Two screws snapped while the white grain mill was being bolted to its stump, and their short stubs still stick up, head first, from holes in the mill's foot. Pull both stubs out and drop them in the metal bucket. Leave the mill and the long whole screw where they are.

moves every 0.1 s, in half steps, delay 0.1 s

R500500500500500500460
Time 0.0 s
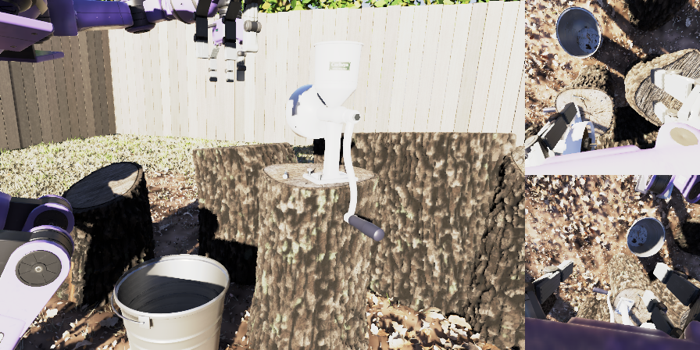C514 R487489397500600500454500589128e475442315 L477496505500600500454500589128e401446540

R504506508502504497460
R512516521505510493460
R520528534509516491500
R528538547512522487500
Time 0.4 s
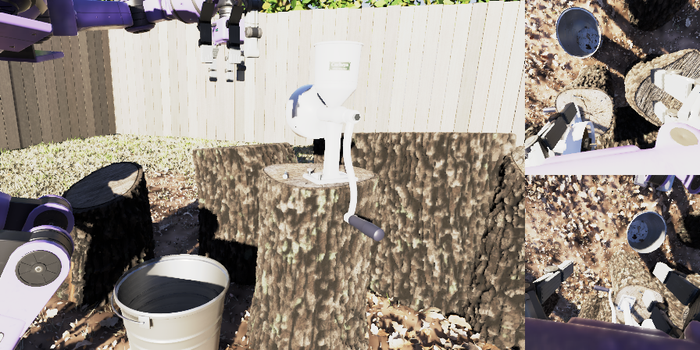C514 R489491400503600502458499591123e475442316 L477496505500600500454500589128e401446540

R532542555514526483460
R534544559516526482460
R533546560517526480460
R534546559517528480460
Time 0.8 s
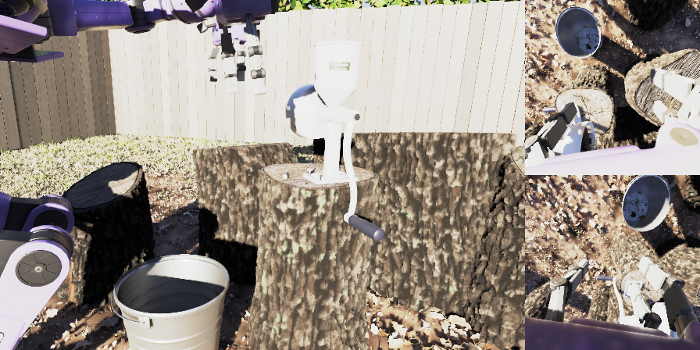C514 R497502414519598511479493597073e482446323 L477496505500600500454500589128e401446540

R536546560517528480467
R535546562518528481500e528518540
R533546560522526483500
R534544559523524485500
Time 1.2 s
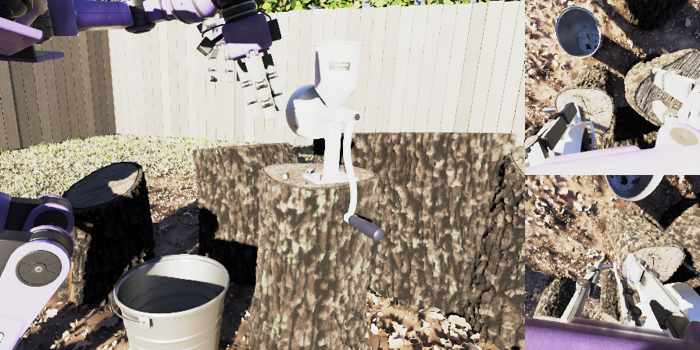C514 R505512427534592518498481598040e488450332 L477496505500600500454500589128e401446540

R534546559523524485500
R535546562523526485500
R537548561525524486500
R543548560525522486500
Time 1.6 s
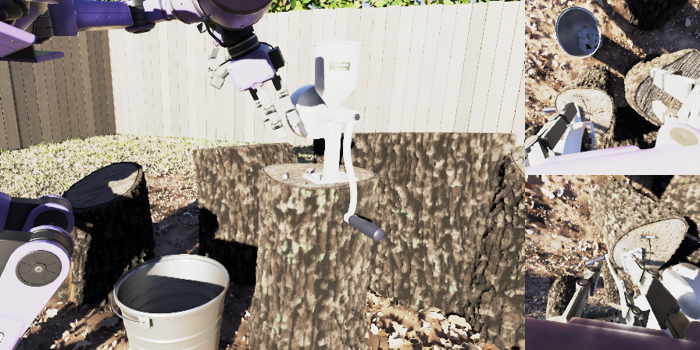C514 R513522440548584526513465593040e494459341 L477496505500600500454500589128e401446540

R543548553519520487500e518542547
R542544547514516490500
R545540540510510493500
R550540530
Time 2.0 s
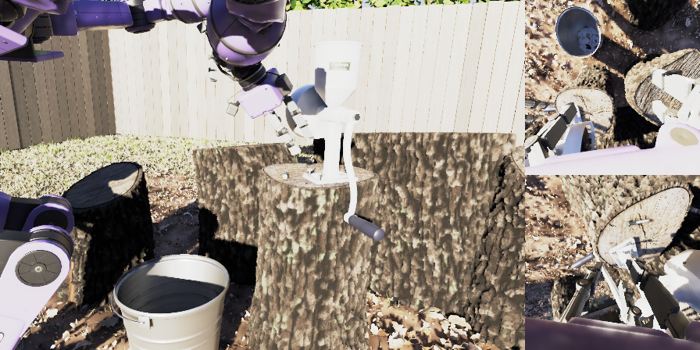C514 R522532451557577528521453586040e497468351 L477496505500600500454500589128e401446540

R547536521504502498500
R538526515
R525516510
hold
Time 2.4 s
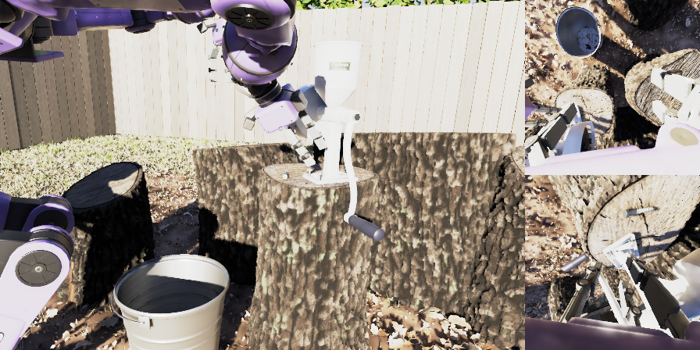C514 R530538454558576529521452585040e497472354 L477496505500600500454500589128e401446540

hold
hold
R501500498
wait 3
R510510503500500500483
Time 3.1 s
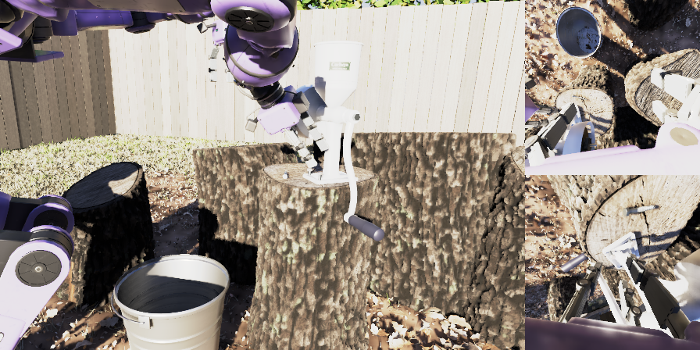C514 R530538454558576529521452585040e497472354 L477496505500600500454500589128e401446540

R520520507
R523524506
R521522508500502500500
R515520506
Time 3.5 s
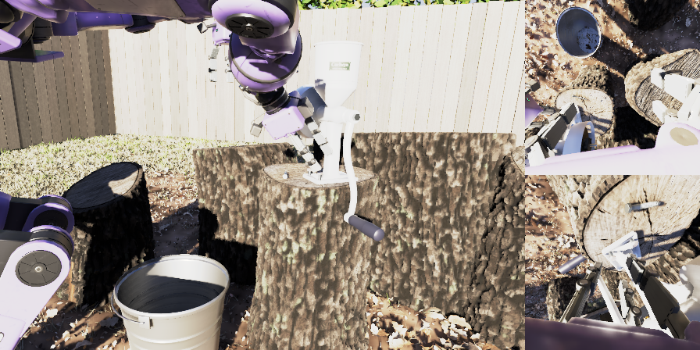C514 R535542455558576529521452585036e498475357 L477496505500600500454500589128e401446540

R511518505
R512514504
R511512505
R509512504
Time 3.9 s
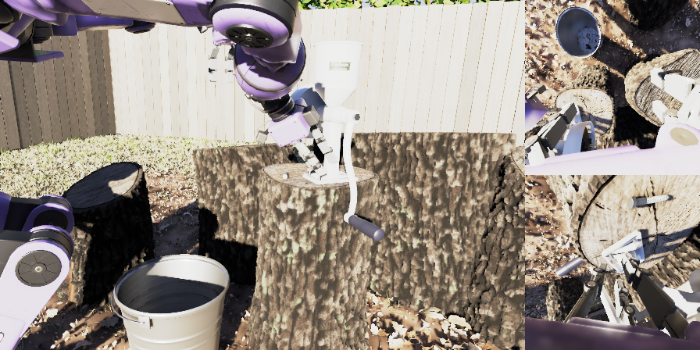C514 R537546457558576528522452585023e498477358 L477496505500600500454500589128e401446540

R508512503
R505506503
R502502501e502494504
hold
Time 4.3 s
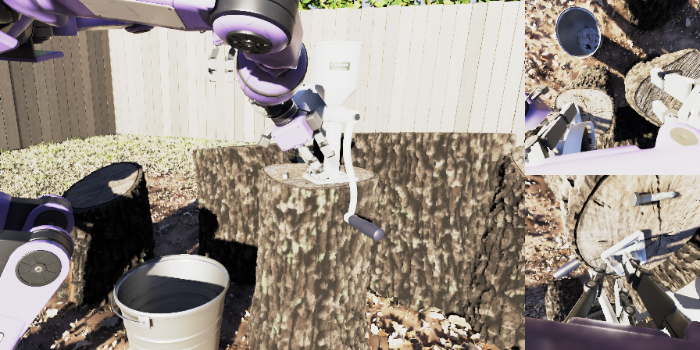C514 R539548457558576528522452585023e498478359 L477496505500600500454500589128e401446540

hold
R500500500500500500485
hold
R500500500
hold
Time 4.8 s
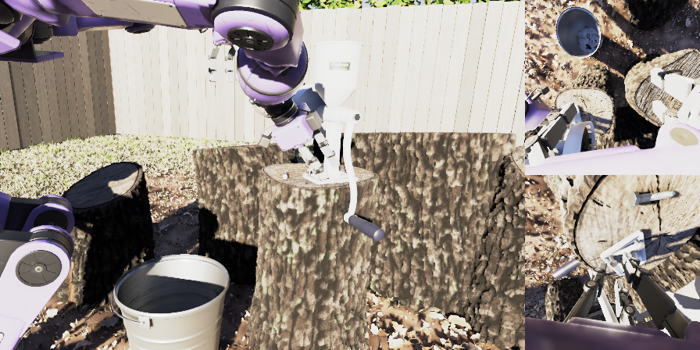C514 R539548457558576528522452585023e498477359 L477496505500600500454500589128e401446540

hold
hold
hold
hold
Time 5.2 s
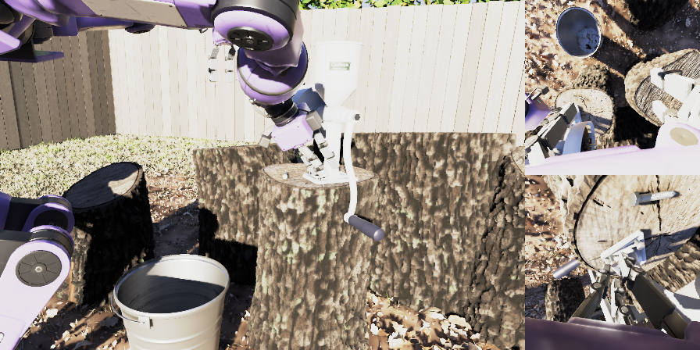C514 R539548457558576528522452585010e498477359 L477496505500600500454500589128e401446540

R500498500500500500497
R500490500
R500482500
R500478500
R500480500
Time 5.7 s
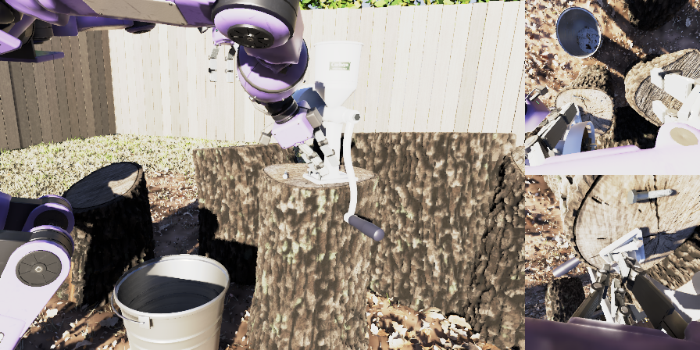C514 R539545457558576528522452585010e498475359 L477496505500600500454500589128e401446540

R499488502
hold
R500500500
hold
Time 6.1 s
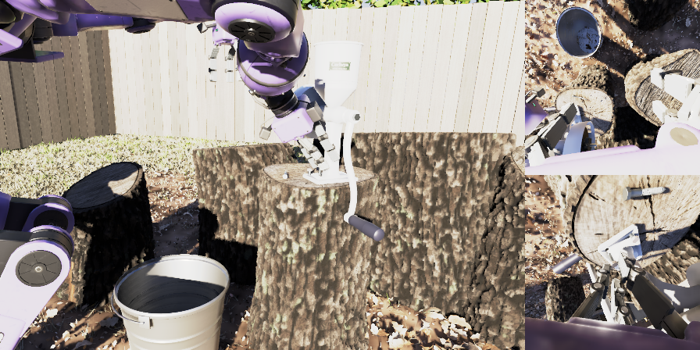C514 R539543457558576528522452585010e498474358 L477496505500600500454500589128e401446540

R498498499
R483492493
R464486484
R447482477
R436480476
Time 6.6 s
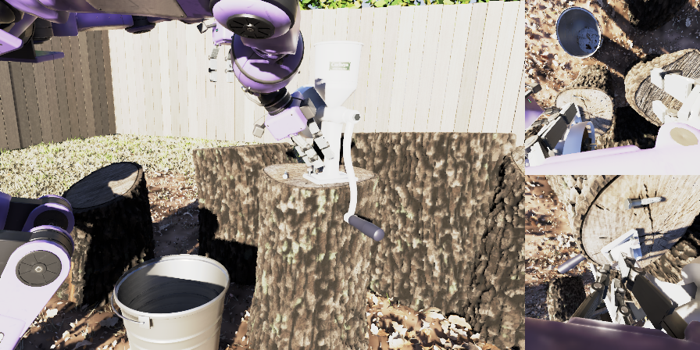C514 R532540454558576528522452585010e498473355 L477496505500600500454500589128e401446540

R425486478499500502500
R414496483e499494494
R407504485498500503500
R402510486
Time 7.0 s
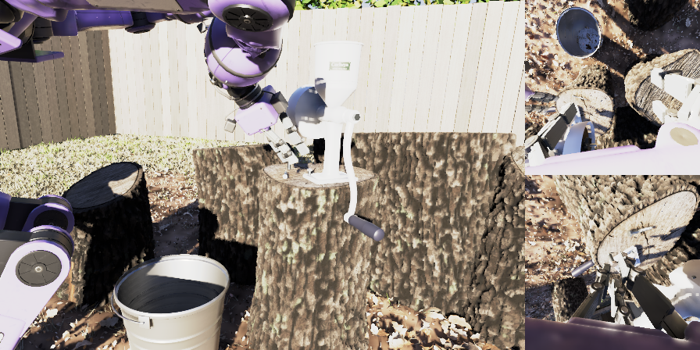C514 R513539450557577528522452585010e497472353 L477496505500600500454500589128e401446540

R400524488498500503500
R405538489498500503500
R412550489498500503500
R418560488e498550533
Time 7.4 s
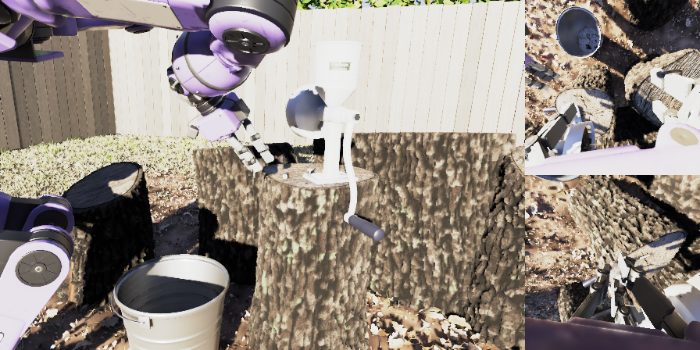C514 R493546448556578527523454586010e497481358 L477496505500600500454500589128e401446540

R425566488498500503500
R429572489
R432576488498500503500
R435578488
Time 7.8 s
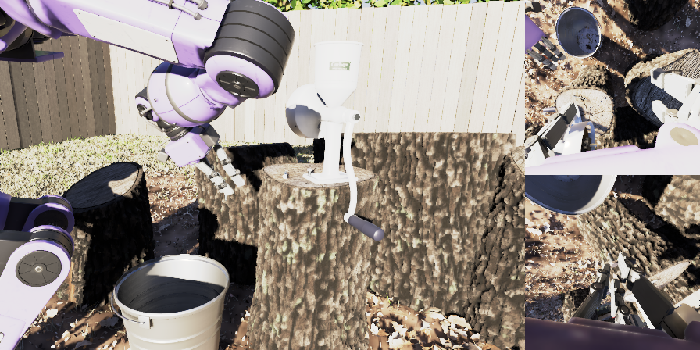C514 R477561445555579526524455586010e495495364 L477496505500600500454500589128e401446540

R441576490500498503500e492526549
R444574492500498503500e511472594
R447574492498500503500e510454630
R448578490e493470637
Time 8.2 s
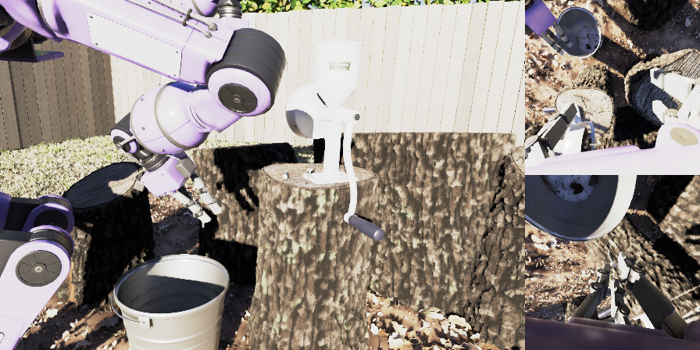C514 R464578443553580527523455586010e495495383 L477496505500600500454500589128e401446540

R452578488498500503500e478492620
R457576489498500503500e470510597
R461576489497500505500e465522580
R466576493e462530567
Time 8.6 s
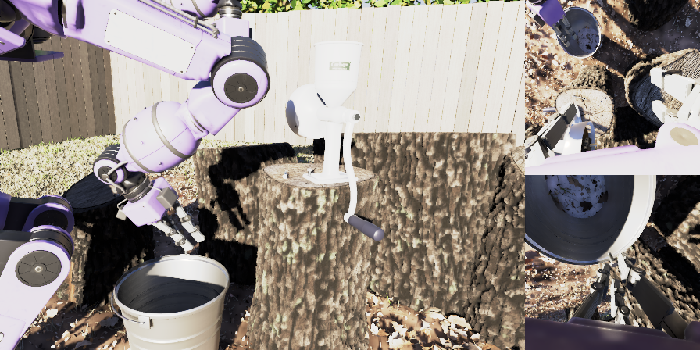C514 R455595441552581526524456587010e488496406 L477496505500600500454500589128e401446540

R471576496e462536554
R473574496498500503500e461536544
R480562498e468530531
R485544497499500502530e477524518
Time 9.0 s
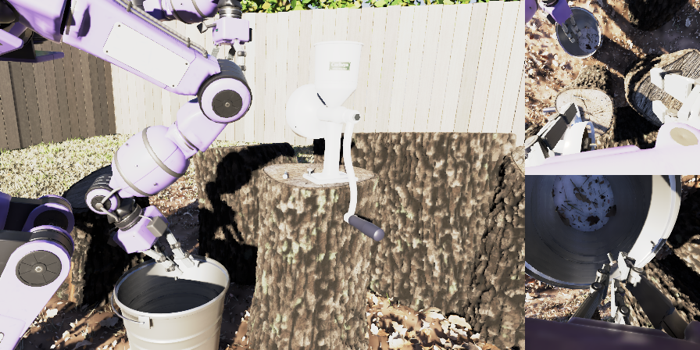C514 R449611440551582525525458587010e480505416 L477496505500600500454500589128e401446540

R491524499e487512508
Re496502502
R500502500
hold
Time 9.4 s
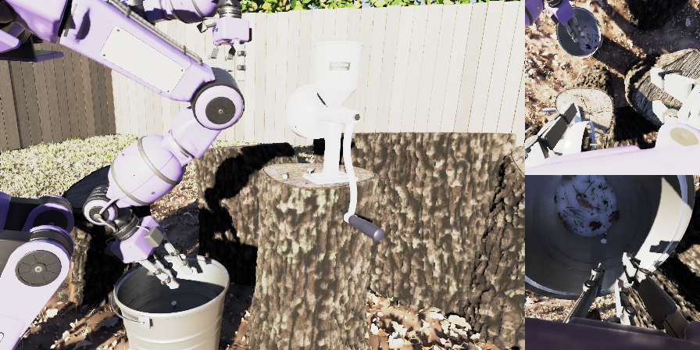C514 R448614440551582525525458587040e478506417 L477496505500600500454500589128e401446540

hold
hold
hold
hold
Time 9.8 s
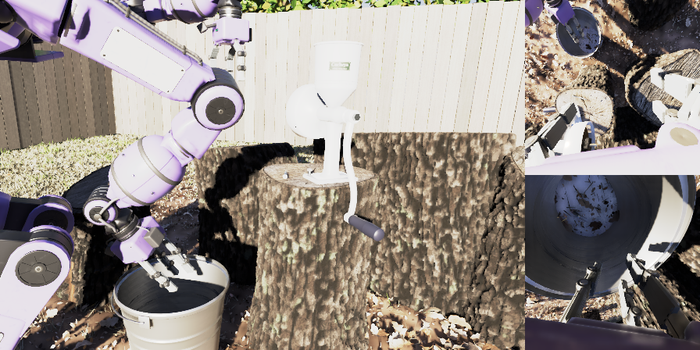C514 R448614440551582525525458587040e478506417 L477496505500600500454500589128e401446540

hold
hold
hold
R504476501499494502500
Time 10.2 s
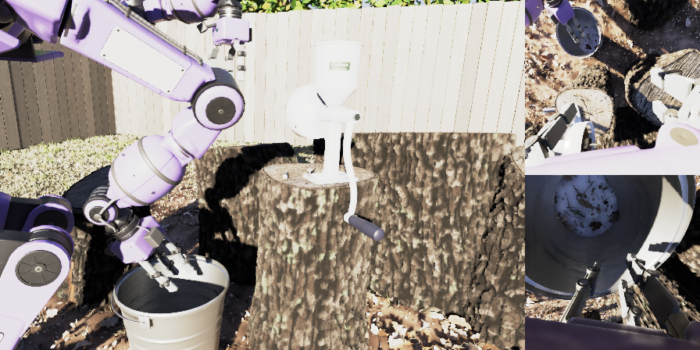C514 R448614440551582525525458587040e478506417 L477496505500600500454500589128e401446540

R510452503497488500500
R518428506494482498500
R524410507492476497500e530404516
R535402510492474497500e533386509
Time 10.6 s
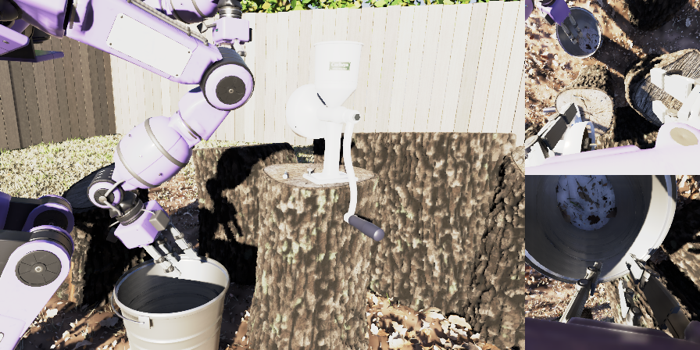C514 R451602441548583528515460591040e482497418 L477496505500600500454500589128e401446540

R543404511492474494500e544396470
R551406514492472494500e547404438
R556410518493472495500e545398427
R560410519493472495500e538406409
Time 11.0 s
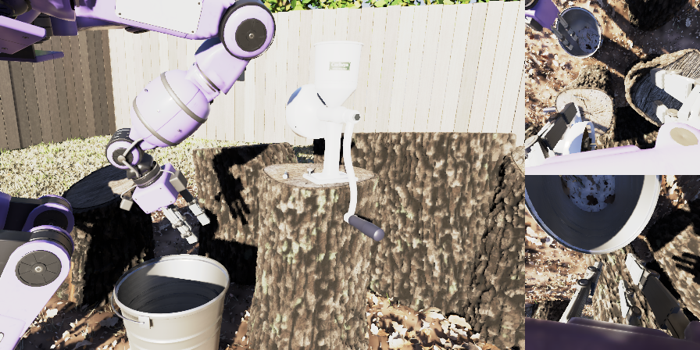C514 R461581443544583533494466594040e491474412 L477496505500600500454500589128e401446540

R562412520495472494500e533418391
R563414518495472494500e524430380
R565416519495472494500e513434382
R568416519495472494500e502438386
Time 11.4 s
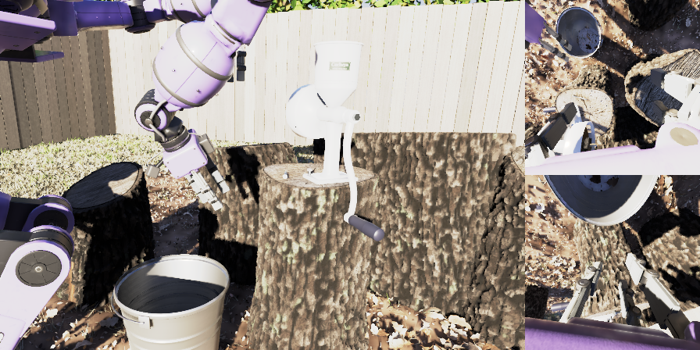C514 R474562448540583538473471592040e498455390 L477496505500600500454500589128e401446540

R570418518495472494500e495448390
R574422521495472494500e490466397
R577426520496472492500e488474410
R582434519496472492500e486484426
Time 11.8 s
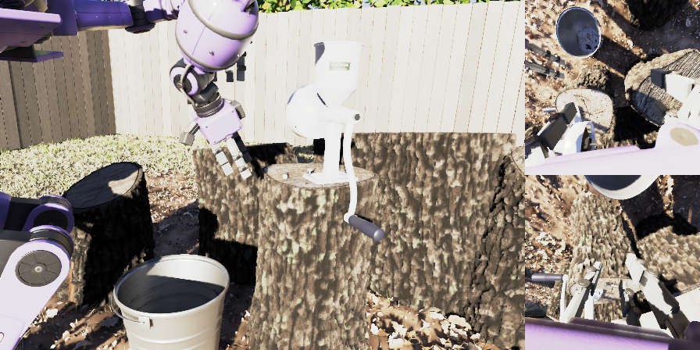C514 R490544452535583543453476585040e497444366 L477496505500600500454500589128e401446540

R588442521496472492500e489496440
R594452520496472492500e490494466
R595464521497474493500e494494484
R587476526497478493500e501504498
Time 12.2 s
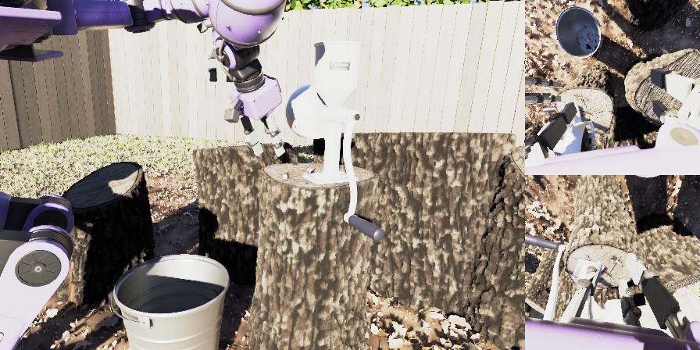C514 R509532456530583547436481574040e494441354 L477496505500600500454500589128e401446540

R575494526499484494500e506508516
R560516530501490496500e509506536
R550532533500494497500e511512547
R537532531e511520540
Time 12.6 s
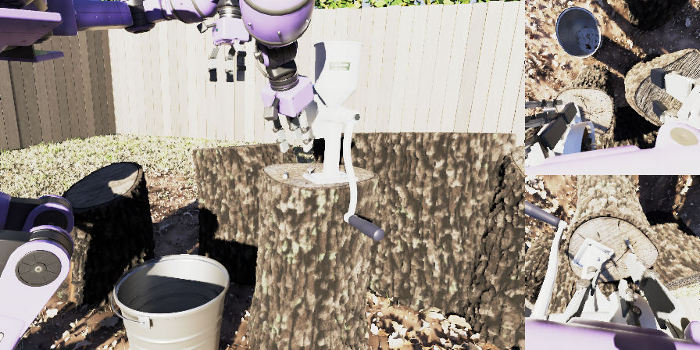C514 R525533463527583550428483567040e495442357 L477496505500600500454500589128e401446540

R524528522e508516530
R512514511e504510515
R503506502
hold
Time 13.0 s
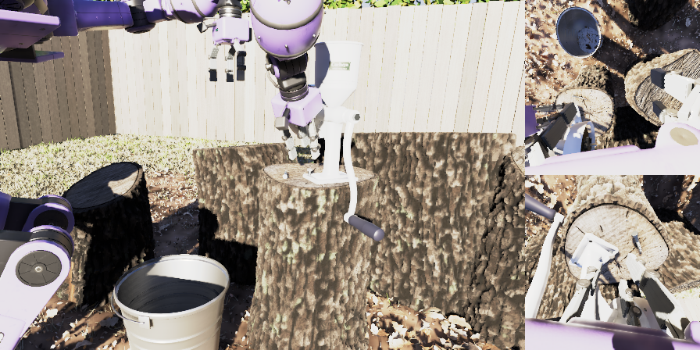C514 R530537467527583549427484566040e497445364 L477496505500600500454500589128e401446540

hold
hold
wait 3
R497500500
hold
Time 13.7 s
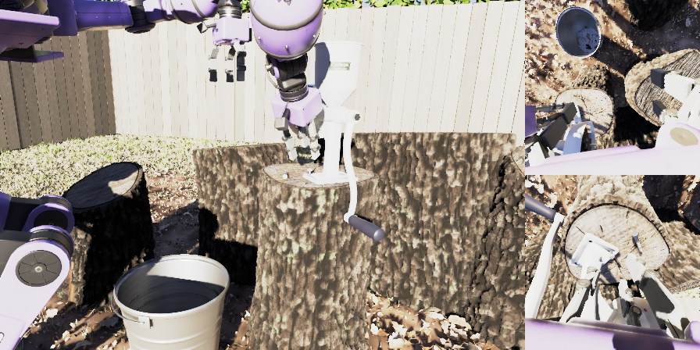C514 R529537467527583549427484567040e497445364 L477496505500600500454500589128e401446540

R500500500
hold
R504506505500500500483
R506516512
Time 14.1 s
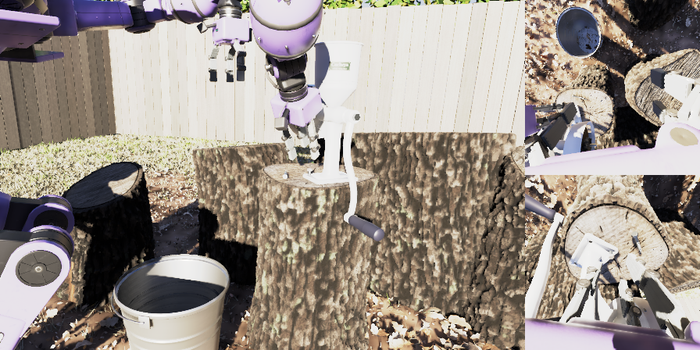C514 R529537467527583549427484567040e497445364 L477496505500600500454500589128e401446540

R510524517
R513524519
R512522518
R509520511
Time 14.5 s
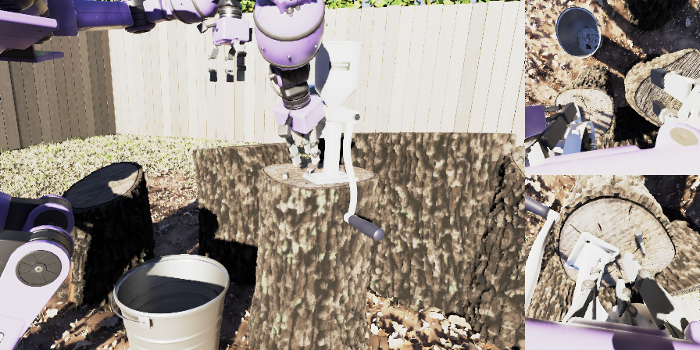C514 R532543471527583549427484566023e499449370 L477496505500600500454500589128e401446540

R509516509
R507514507
R505514506
R507514505
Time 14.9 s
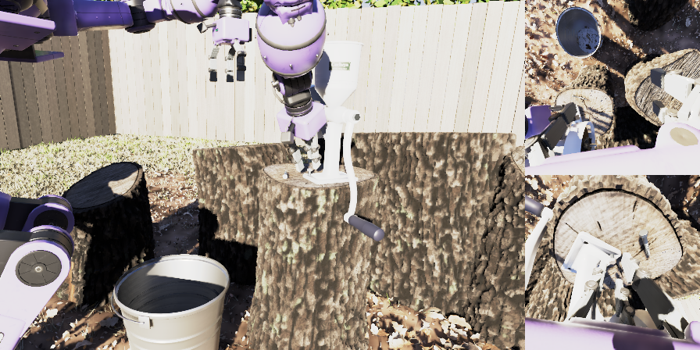C514 R533546472527583549427484567023e499451372 L477496505500600500454500589128e401446540

R505510503
R503506502
hold
hold
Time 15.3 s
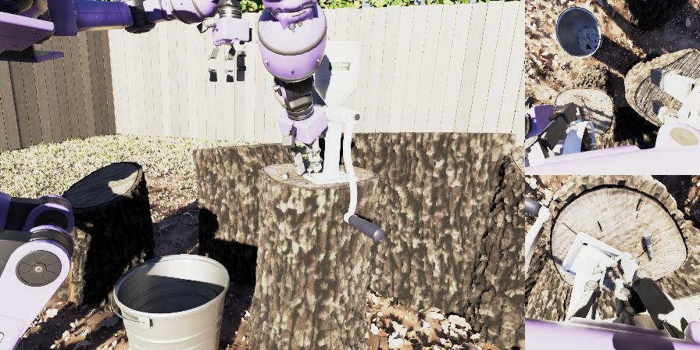C514 R534548473527583549427484567023e499452373 L477496505500600500454500589128e401446540

hold
R498500499500500500485
hold
hold
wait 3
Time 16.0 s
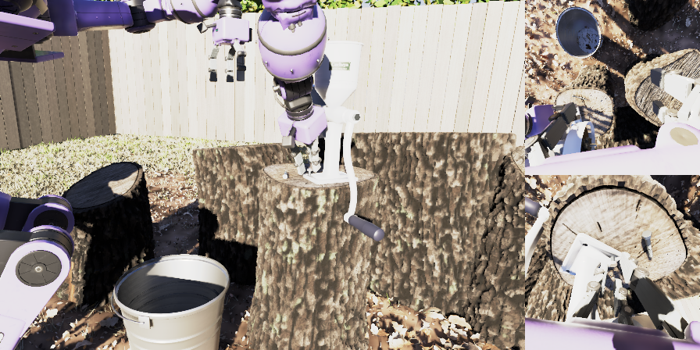C514 R534548473527583549427484566010e499452373 L477496505500600500454500589128e401446540

hold
hold
R500494500
R500486500
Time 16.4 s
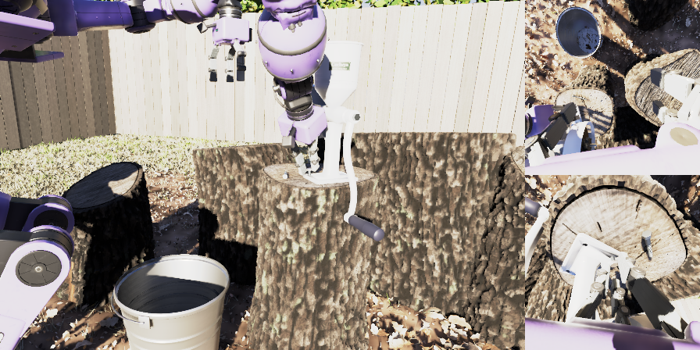C514 R534548473527583549427484567010e499452373 L477496505500600500454500589128e401446540

R500478500
R500478500e497480498
R502484501
R502492501
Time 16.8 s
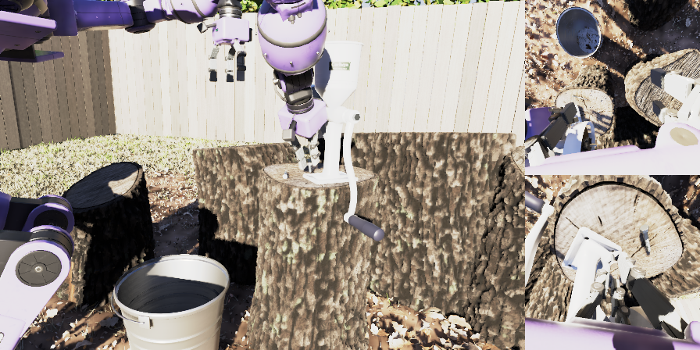C514 R534544473527583550427484566010e499450372 L477496505500600500454500589128e401446540

hold
hold
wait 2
R486492485
R470484469
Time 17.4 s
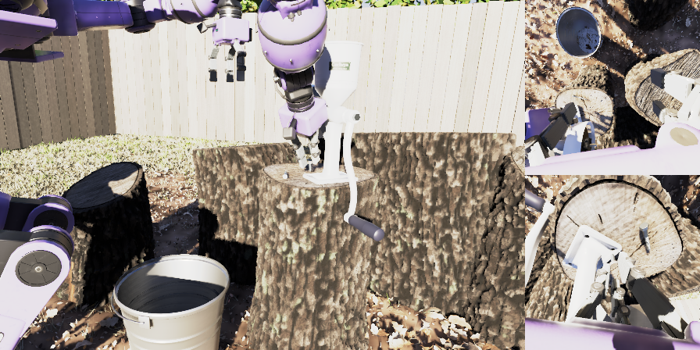C514 R534543473527583549427484567010e498448371 L477496505500600500454500589128e401446540

R456480459
R445482456
R431488458496500502500
R416494462e492486467
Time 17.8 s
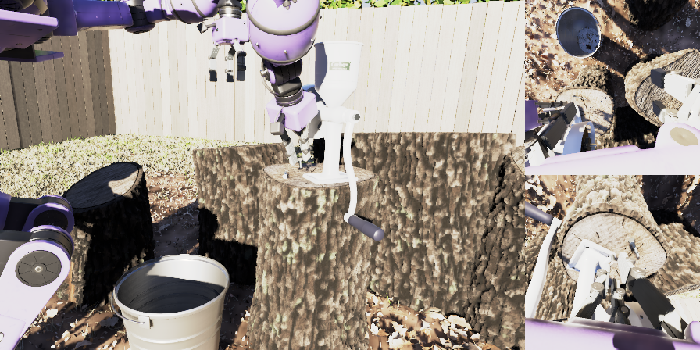C514 R525539465527582550427484567010e497446362 L477496505500600500454500589128e401446540

R404502469493498503500e494492481
R401510474492498504500e498504489
R403524475492500504500e503512500
R405538474492500504500e506518509
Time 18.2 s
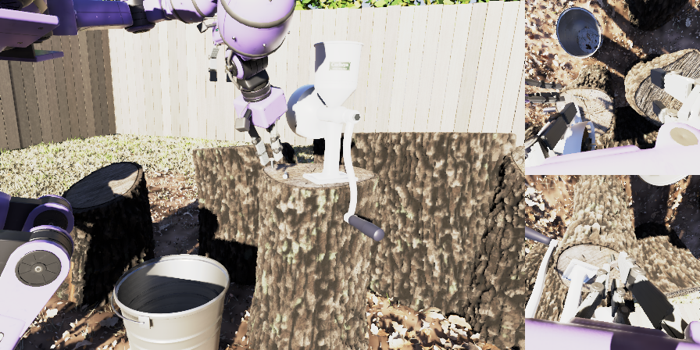C514 R503540457526585546427486567010e496446356 L477496505500600500454500589128e401446540

R410550478494500505500
R418560481494500505500
R425574481491500506500
R432578486491498506500
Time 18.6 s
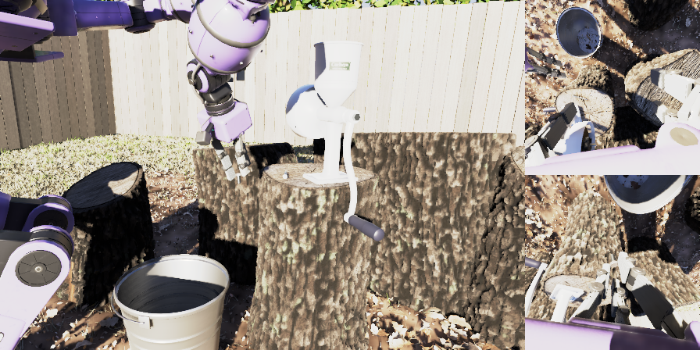C514 R486549453524588542428487568010e498452359 L477496505500600500454500589128e401446540

R437582485e507562542
R442586485495500504500
R445588488494500505500
R448588487492500504500
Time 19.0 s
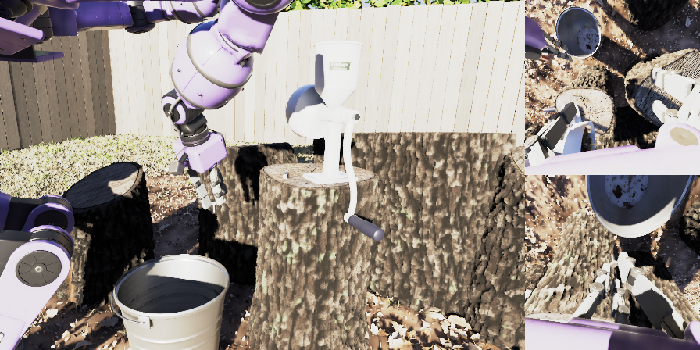C514 R471570449520591537428489568010e500470370 L477496505500600500454500589128e401446540

R448588487493500503500
R449588488495500504500e487576535
R457586489495500504500e485568531
R461582489495500504500
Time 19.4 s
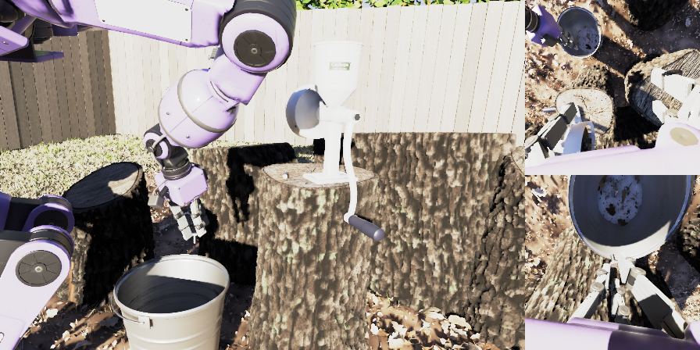C514 R461587447518593533428490569010e498483376 L477496505500600500454500589128e401446540

R464580492493498503500
R469578492493498503500
R473578493496500502500
R476574493496500502500e477552515
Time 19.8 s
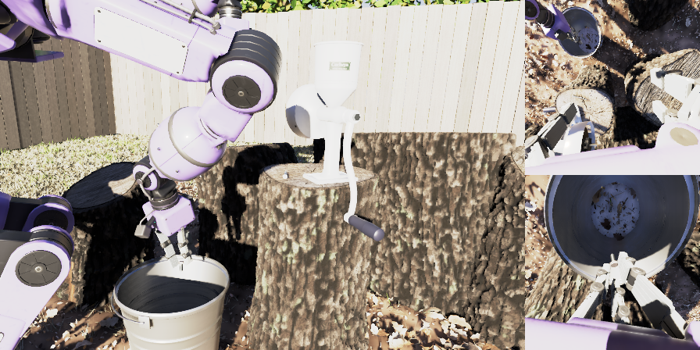C514 R453605445516595528428492569010e494498382 L477496505500600500454500589128e401446540

R482558494496500502500e481538516
R488540496498500503530e487526511
R494520498
R498506499
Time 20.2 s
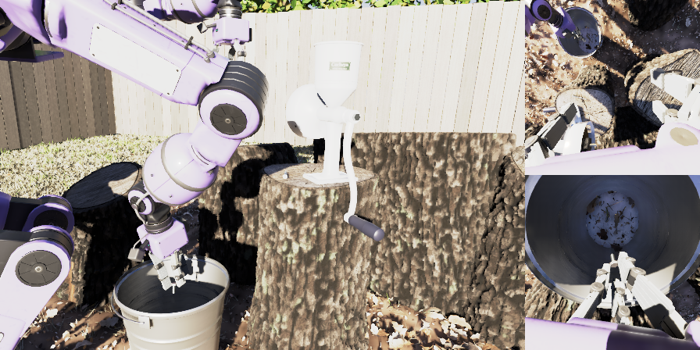C514 R448619444514596526428492569010e489507385 L477496505500600500454500589128e401446540

hold
hold
hold
hold
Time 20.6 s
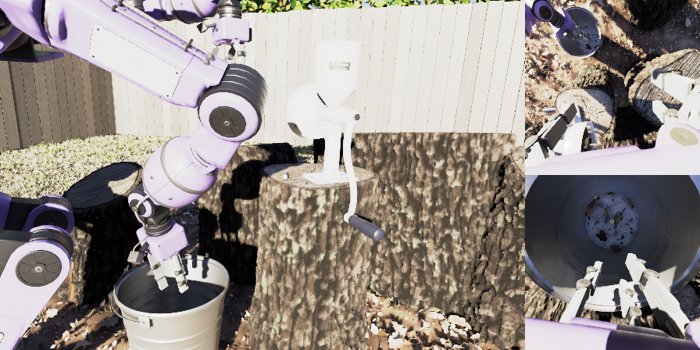C514 R448619444514596526428492569040e489507385 L477496505500600500454500589128e401446540

hold
hold
hold
hold
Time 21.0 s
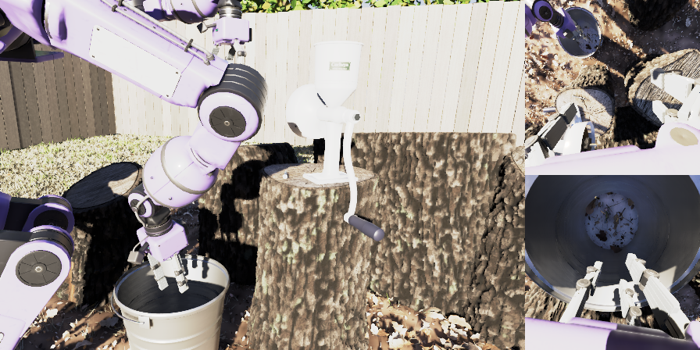C514 R448619444514596526428492569040e489507385 L477496505500600500454500589128e401446540

hold
R500480500500500500540
R500458500
R500438500
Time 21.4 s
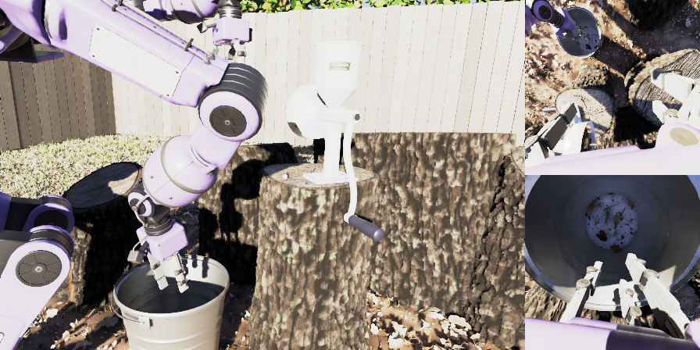C514 R448616444514596526428492569040e491505384 L477496505500600500454500589128e401446540

R500422500500500500540
R500412497500500500540e522442496
R498406496500500500540e521436498
R496406495498500499540
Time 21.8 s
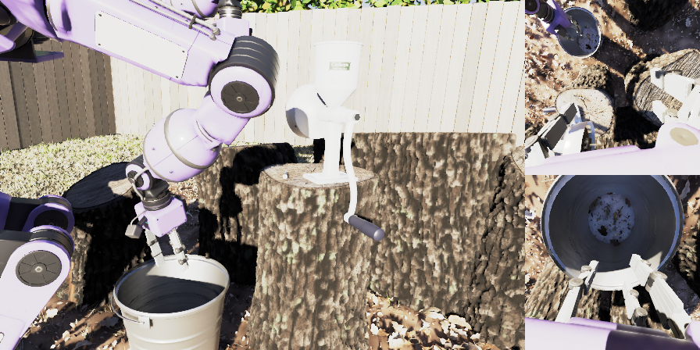C514 R448601444514595526428492569064e494496383 L477496505500600500454500589128e401446540

R497406493498500499540
R496414492500500500540
R496426492500500500540
R498444496500502500527e506458499
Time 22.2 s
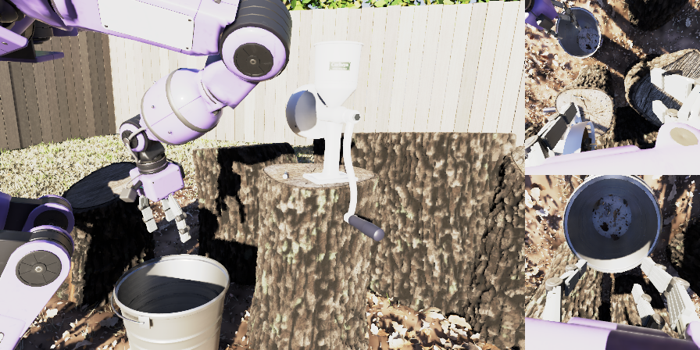C514 R447579442514595526428492569110e499480380 L477496505500600500454500589128e401446540

R498462499
R498482499
hold
hold
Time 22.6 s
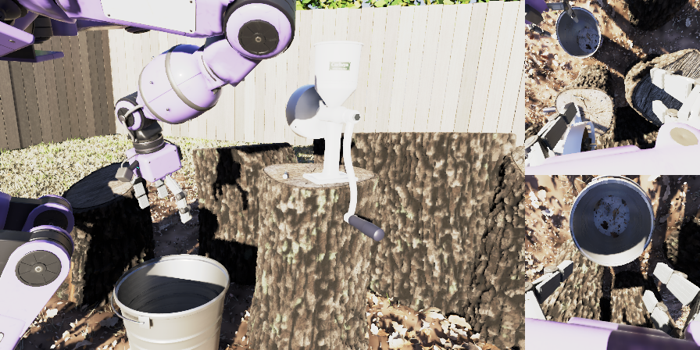C514 R447572441515595526429492569128e499476380 L477496505500600500454500589128e401446540

hold
R500500500
hold
hold
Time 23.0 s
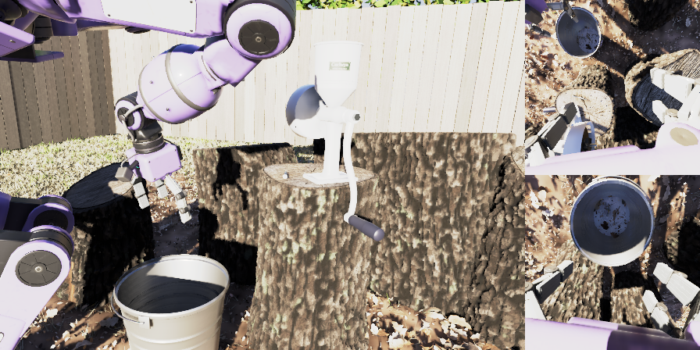C514 R447572441515595526429492569128e499476380 L477496505500600500454500589128e401446540

hold
hold
hold
hold
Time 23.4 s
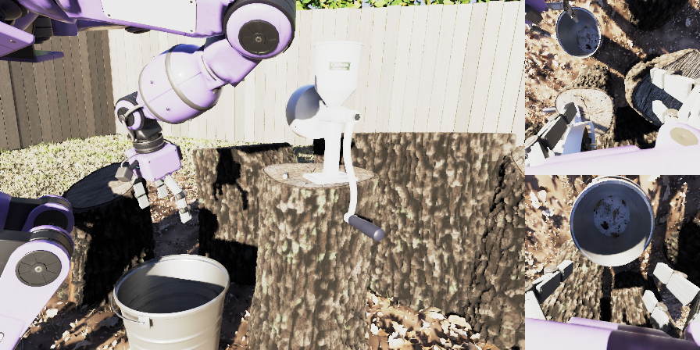C514 R447572441515595526429492569128e499476380 L477496505500600500454500589128e401446540

done
